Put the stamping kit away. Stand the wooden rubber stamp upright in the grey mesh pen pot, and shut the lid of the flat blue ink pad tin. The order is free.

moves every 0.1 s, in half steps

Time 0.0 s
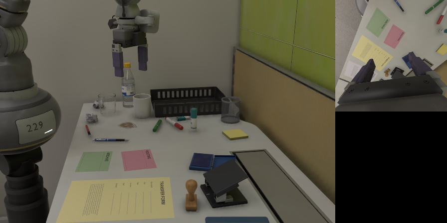C519 R471562522500600500562500579094e403459546

hold
R500504500
R500514500e500516500
R500532500e500532500
R499550502e500548500
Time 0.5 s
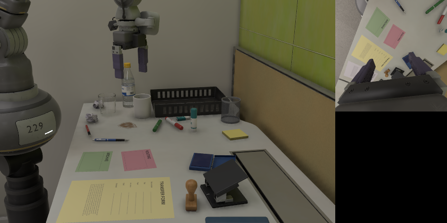C519 R471565522500600500562500579094e403461546

R499564502e504556500
R500566500e505558498
R500560500e503556499
R500552500e500554500
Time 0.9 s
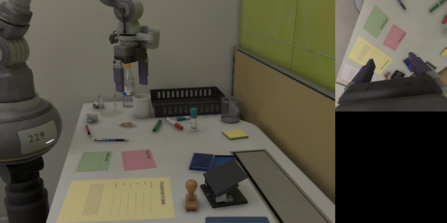C519 R471575522500600500562500579094e404471546

R500548500e497552501
R500550500e498554499
R500554500e500554500
R500552500e500554500
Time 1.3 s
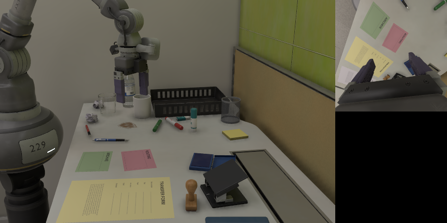C519 R471584522500600500562500579094e404479546

R500550500e497552501
R500540500e495550502
Re495534502
hold
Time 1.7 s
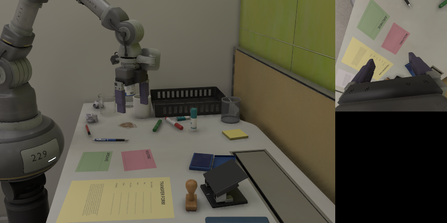C519 R471590522500600500562500579094e403488546

hold
hold
hold
hold
R515510476495500493496
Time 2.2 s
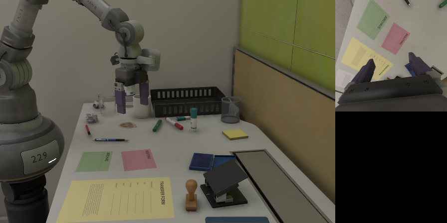C519 R471591522500600500562500579094e403488546

R532522447489498483489
R556536408479496471500
R575544379473496461482
R587550360467496454500
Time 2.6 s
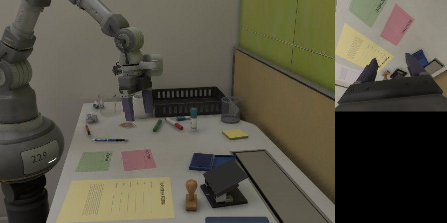C519 R478596510512599491560500580076e406491543

R593552350466496451492
R594550348465496450500
R593548350463494450493
R589546352465494450500
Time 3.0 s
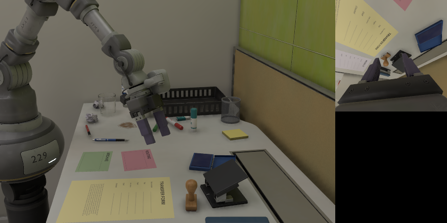C519 R493605486537589474558499581061e415499534

R585544359466494453497
R570536381471496460500
R552526412478498468500
R529514448486500479500
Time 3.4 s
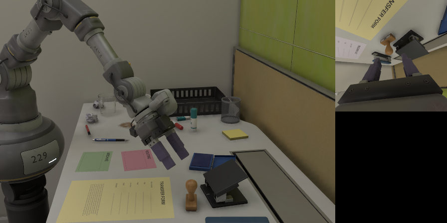C519 R506611465557573462556500583058e421510523

hold
hold
hold
hold
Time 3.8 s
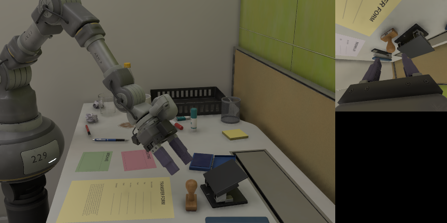C519 R507612462560569460556500583058e422512521

R516514490500500500495
R531528482501498503491
R541538476503498504500
R540538478
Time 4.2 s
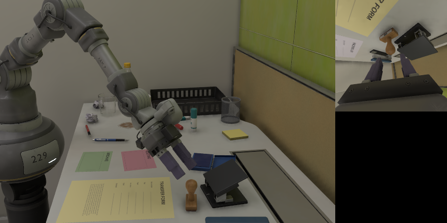C519 R511616460559570460556500583049e425517519

R530528481502500501500
R521520486
R511510492
hold
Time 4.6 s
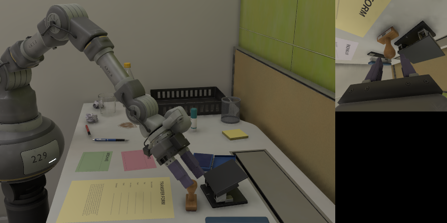C519 R515620457559571461556500583049e427523516

hold
R500500500
R500500500500500500460
R500500500500500500460
R500500500500500500460
hold
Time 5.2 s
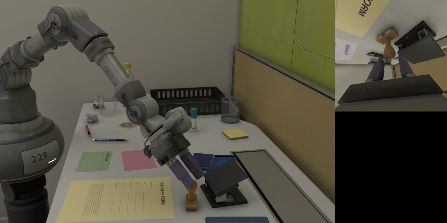C519 R516620457559571461556500583030e428523516

R500498500500500500470
hold
hold
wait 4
R497472501
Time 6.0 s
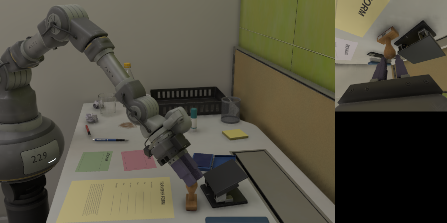C519 R516620457559571461556500583026e428523516

R499442502
R500398500
R500368504
R507352522
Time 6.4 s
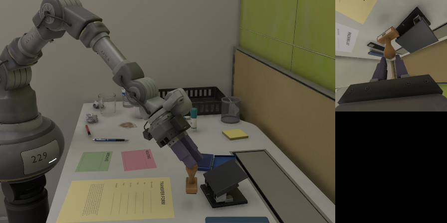C519 R516604458559571461556500583026e424516518

R515354550500498500500
R528384591497488501500
R540420624497478501500
R546458647496472500500
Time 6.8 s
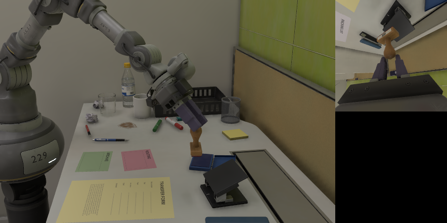C519 R519587469561570463551501586026e419505528

R551482659498472499500
R550496665498474499500
R550500665498474499500
R549502664496474498500
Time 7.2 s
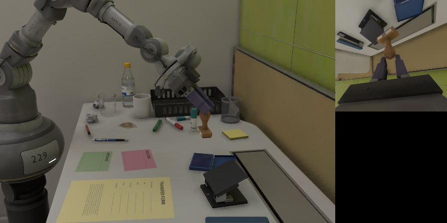C519 R529584499566570473536502593026e420502539

R549502664496474498500
R549504664498474499500
R549502664498474499500
R549502662498474499500
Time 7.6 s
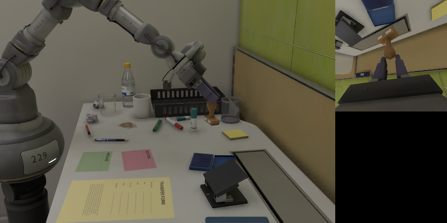C519 R537585526570569482522504598026e424502550

R549502664497476496500
R549502664497476496500
R548502666496474498500
R549502664498474499500
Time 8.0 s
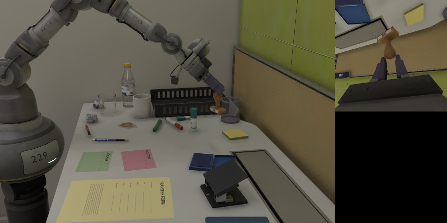C519 R546586552573568491508505600026e428505562

R549502664498474499500
R549502664499474497500
R547502663496474498500
R547502663497474496500
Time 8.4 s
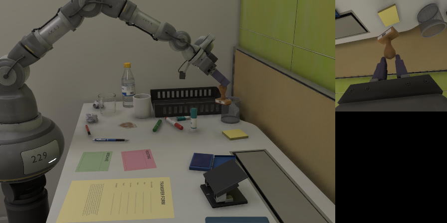C519 R554586579574568500493507600026e433512571

R546502665496474498500
R546502665499474497500
R546502661499474497500
R541508644499478497500
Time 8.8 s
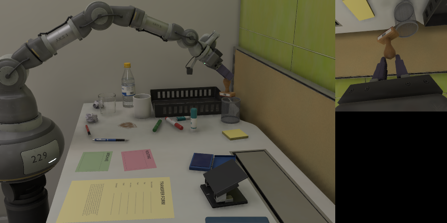C519 R562587606573567510479508597026e439523580

R535516624499480497500
R526530590
R518538557
R509532527
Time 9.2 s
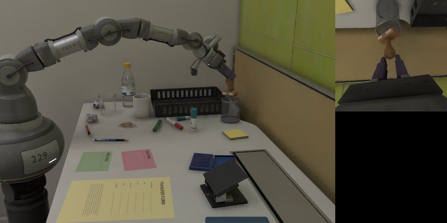C519 R566592621573567515473509596026e444537586

hold
hold
R500500500
hold
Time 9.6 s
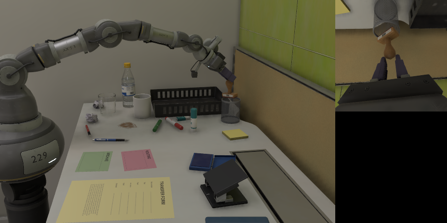C519 R566593622573567515473509596026e444539587

hold
hold
R506500496
R512502495
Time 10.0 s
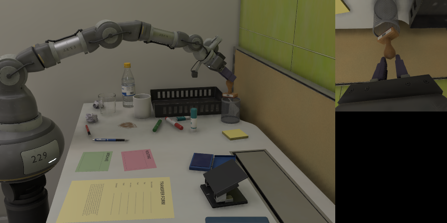C519 R567593622573567515473509596026e444540587

R512506495
R506508496
R500512500
R497514501
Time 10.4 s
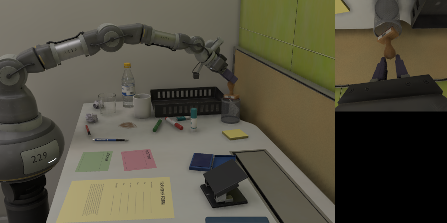C519 R568595621573567515473509596026e445543587

R496512503
R495510504
R496512503
R500518500
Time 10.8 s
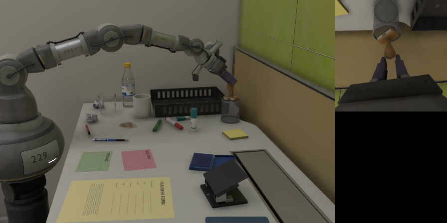C519 R568597622573567515473509596026e445543587

R502528496501500503500
R503538495504500505500
R503548495507500508500
R505558496509500509500
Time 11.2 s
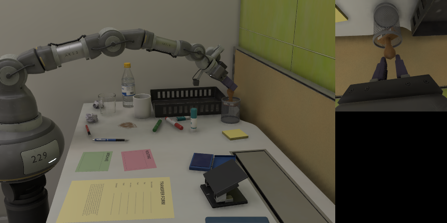C519 R568604621571568516472506596026e447547586

R505562494509500509500
R505562494507500508500
R505556496
R503550499
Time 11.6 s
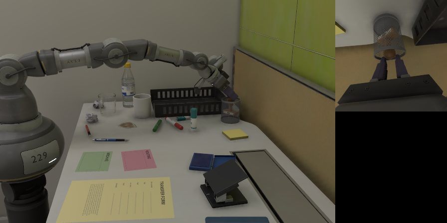C519 R569614620568571519472501596026e449557585

R503538499502500501500
R502526501
hold
R500504500500500500510
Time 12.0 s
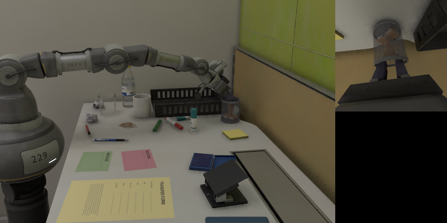C519 R569618620568571519472500596026e450562585

R500500500500500500503
hold
hold
hold
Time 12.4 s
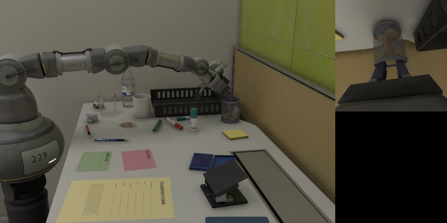C519 R569618620568571519472500596029e450563585

hold
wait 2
R496480498
R491458495501500498500
R473426486
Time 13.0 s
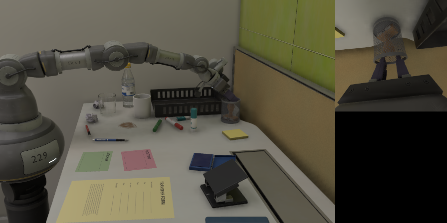C519 R569616620568571519472500596029e449559584

R456414468499502502497
R448432422498510513497
R451466376499520524500
R462502341499528533500
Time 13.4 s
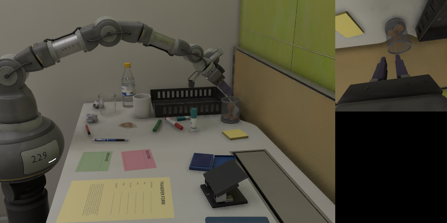C519 R561605607565575515479499598026e445537579

R471522328500532536497
R475530325497534537500
R476534324497534537500
R474532323498534535500
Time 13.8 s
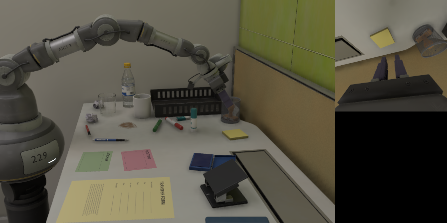C519 R557609579550586504497497600023e446534569

R474532323500532536496
R474532323498534535500
R475536325499532533500
R473544333498526526500
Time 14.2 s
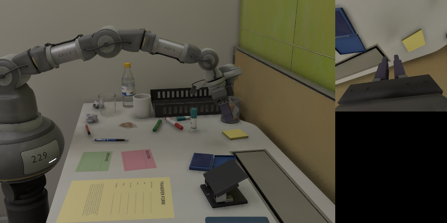C519 R553615550533594496516498599019e449543557

R473550347500516518500
R476550375499508511500
R481542409
R489526447
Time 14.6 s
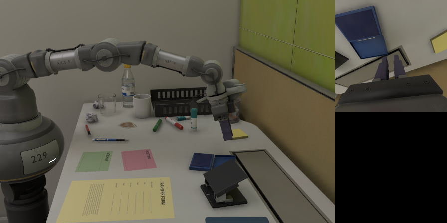C519 R549623530526596495521499598019e451552547

hold
hold
R500500500
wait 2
R503522499
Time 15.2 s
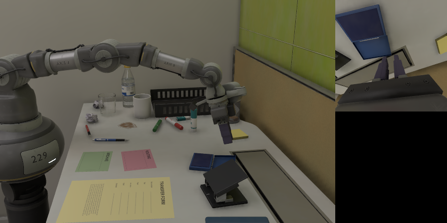C519 R548623528526596494522500598019e450552545

R504544497
R505566496
R505568496
R504554497
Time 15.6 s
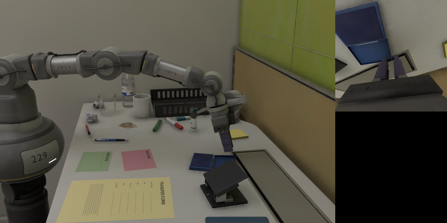C519 R549632528526596494522500598019e451560545

R503536499
R500518500
hold
hold
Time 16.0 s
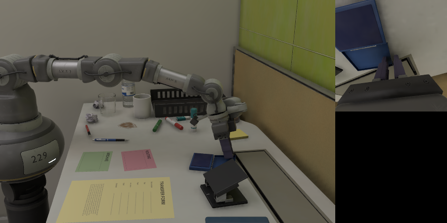C519 R549637528526596494522500598019e452564545

R500500500
hold
R500500500500500500481
hold
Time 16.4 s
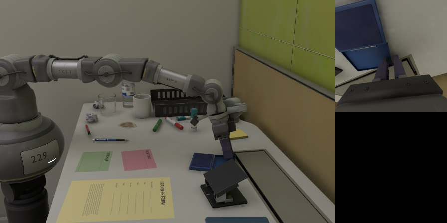C519 R549637528527596494522500598019e452565545

hold
hold
hold
hold
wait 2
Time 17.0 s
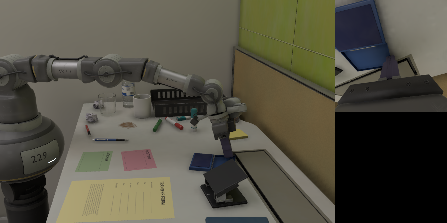C519 R549637528526596494522500598000e452565545

R500490500497498487500
R500482500494498477500
R497472501493500465500
R495468502491500460500
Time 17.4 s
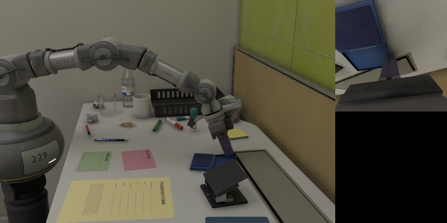C519 R550635528539592492521500598000e450551545

R493466501491500455500
R492470503491500453500
R492472503490500450500
R489476503490500450500
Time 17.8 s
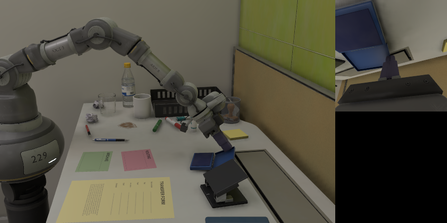C519 R548630528562577487521500598000e446535547

R487480503490500450500
R487484503490500450500
R487490503491502455500
R492498503493502470500
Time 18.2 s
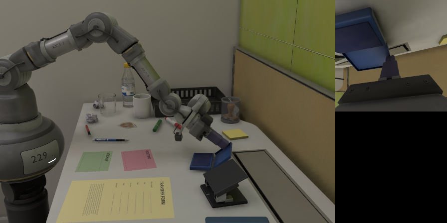C519 R547628529579559484521500598000e445531553

R496506500
hold
R500506500500500500514
R500500500
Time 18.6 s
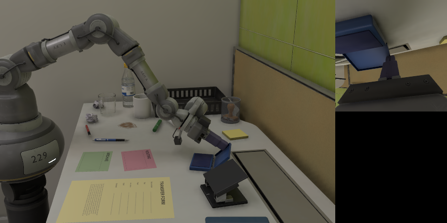C519 R546628529583553482521500598000e445532555

R500500500500500500500
hold
hold
hold
R497500501505498521500
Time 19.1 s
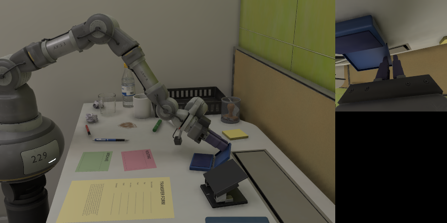C519 R546629529583553482521500598014e445532554

R493500501509498543500
R493496501513498563500
R491496500512500569500
R493492501514500570500
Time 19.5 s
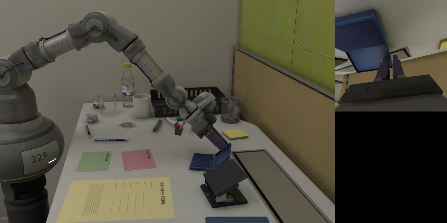C519 R545629529565575486521500598014e444530549

R492494498515500568500
R494496499514500561500
R498500499512500556500
R499502502509500547500
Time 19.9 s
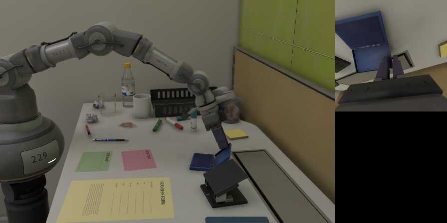C519 R545628529534594493521500598014e447541544

R497502501508500533500
R496502503504500518486
hold
hold
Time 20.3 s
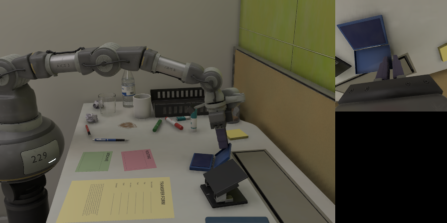C519 R545628529520598496521500598014e451556544

R500500500
hold
hold
R500498500499500497500
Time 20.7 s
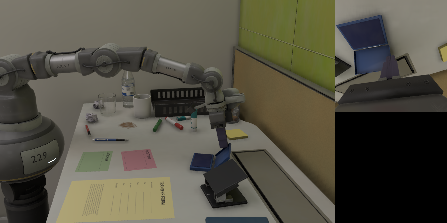C519 R545628529520598496521500598000e451556544

R497492501497500487500
R493486501495500475500
R487478503492500462500
R480474503491500455500
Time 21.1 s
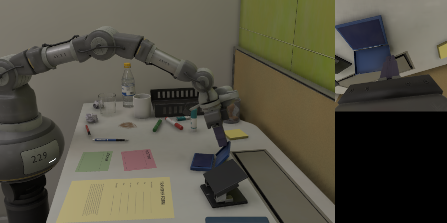C519 R544626529534594493521500598000e448542544

R478474504490500450500
R478480504489500447500
R477486506489500447500
R477492506489500447500
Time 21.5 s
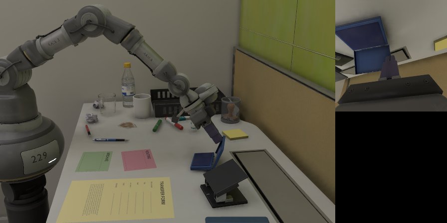C519 R540623530560579487520500598000e441525548

R477494506491500448500
R478496504489500447500
R478496504489500447500
R478502504489500447500
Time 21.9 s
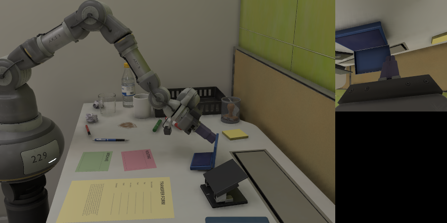C519 R537623531581557484520500598000e440522555

R479508502491500453500
R487512500492500467500e521538524
R494514499
hold
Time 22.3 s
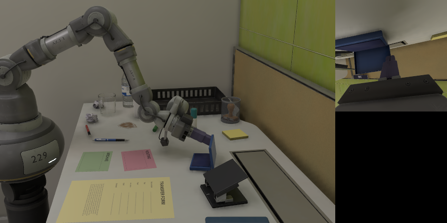C519 R534625531589541482520500598000e443527559

R500506500500502500514
hold
hold
R500498500500500500500
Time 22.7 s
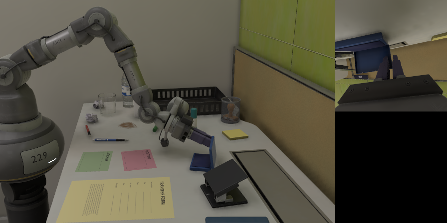C519 R534625531589541481521500598014e444528560

R500498500
hold
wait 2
R487484504
R475466505
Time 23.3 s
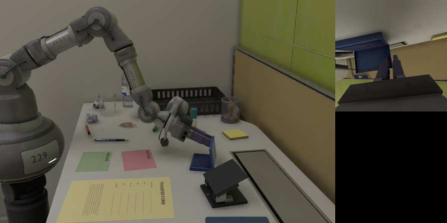C519 R534624531589541481520500598014e443527560

R472442506
R482432500501500503505
R504446488504500518500
R519468476508500538510
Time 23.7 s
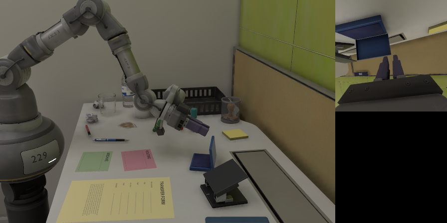C519 R531615531587545482520500598014e438518560

R532490465511500553500
R533500458512500560510
R532504456511500562500
R529506456510500559500
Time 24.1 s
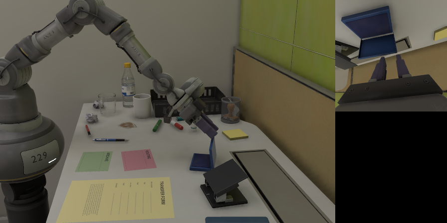C519 R537615525568572486521500598030e436516549

R522518466509500543500
R511532479
R494534495
R479524502501498503500
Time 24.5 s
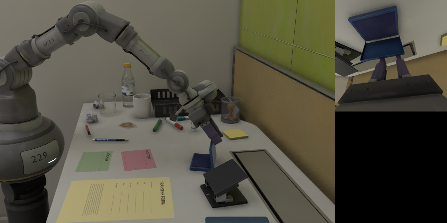C519 R539619521556582488521500598030e437522539

R465516507
R458512508500500504500
R457516509501500507500
R460518509503500513500
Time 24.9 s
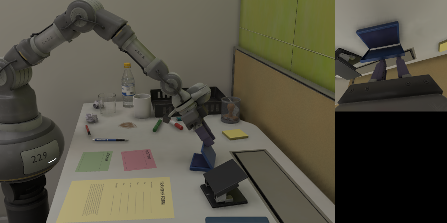C519 R532622522554583489520500598030e436519539

R464522509503500513500
R468526506503500515500
R471530508503500515500
R475532505503500515500
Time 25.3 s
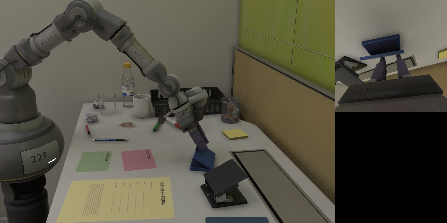C519 R527626523547588490520500598030e436519539

R479534502503500513500
R483534503503500513500
R487532503
R490528502
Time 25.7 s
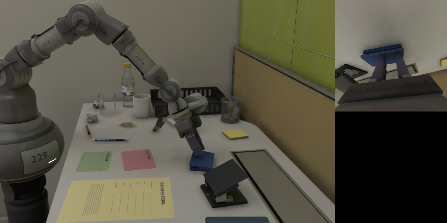C519 R524631524542590491520500598030e437522538

R495522502
R496516500
R497510501
hold
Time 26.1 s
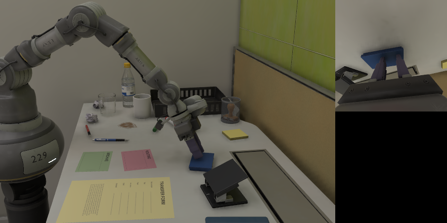C519 R524633524542590491520500598030e438523538

hold
R497484501
R495456502501500503523
R482414504
R467382508500500500540
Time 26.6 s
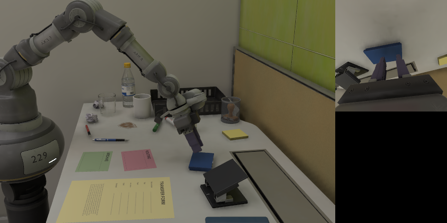C519 R522626524541591492520500598030e435519538

R451370513500500500540
R441374515500500500540
R446396513500500500539
R457422509
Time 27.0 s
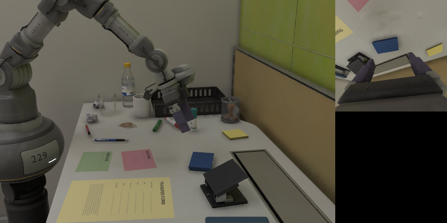C519 R514606527542590491520500598094e423504540

R475456505
hold
R497494501
hold
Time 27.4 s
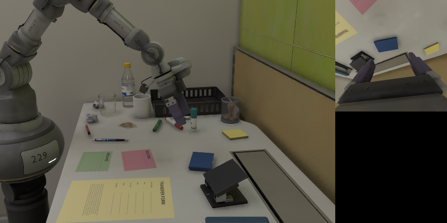C519 R512602527542590492520500598094e419500541

hold
hold
hold
hold
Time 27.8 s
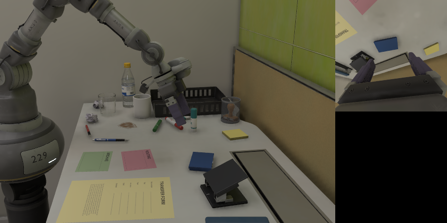C519 R512602527542591492520500598094e419500541

hold
hold
hold
hold
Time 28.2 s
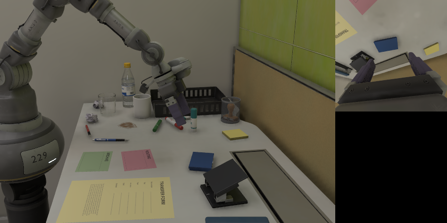C519 R512602527542591492520500598094e419500541

done
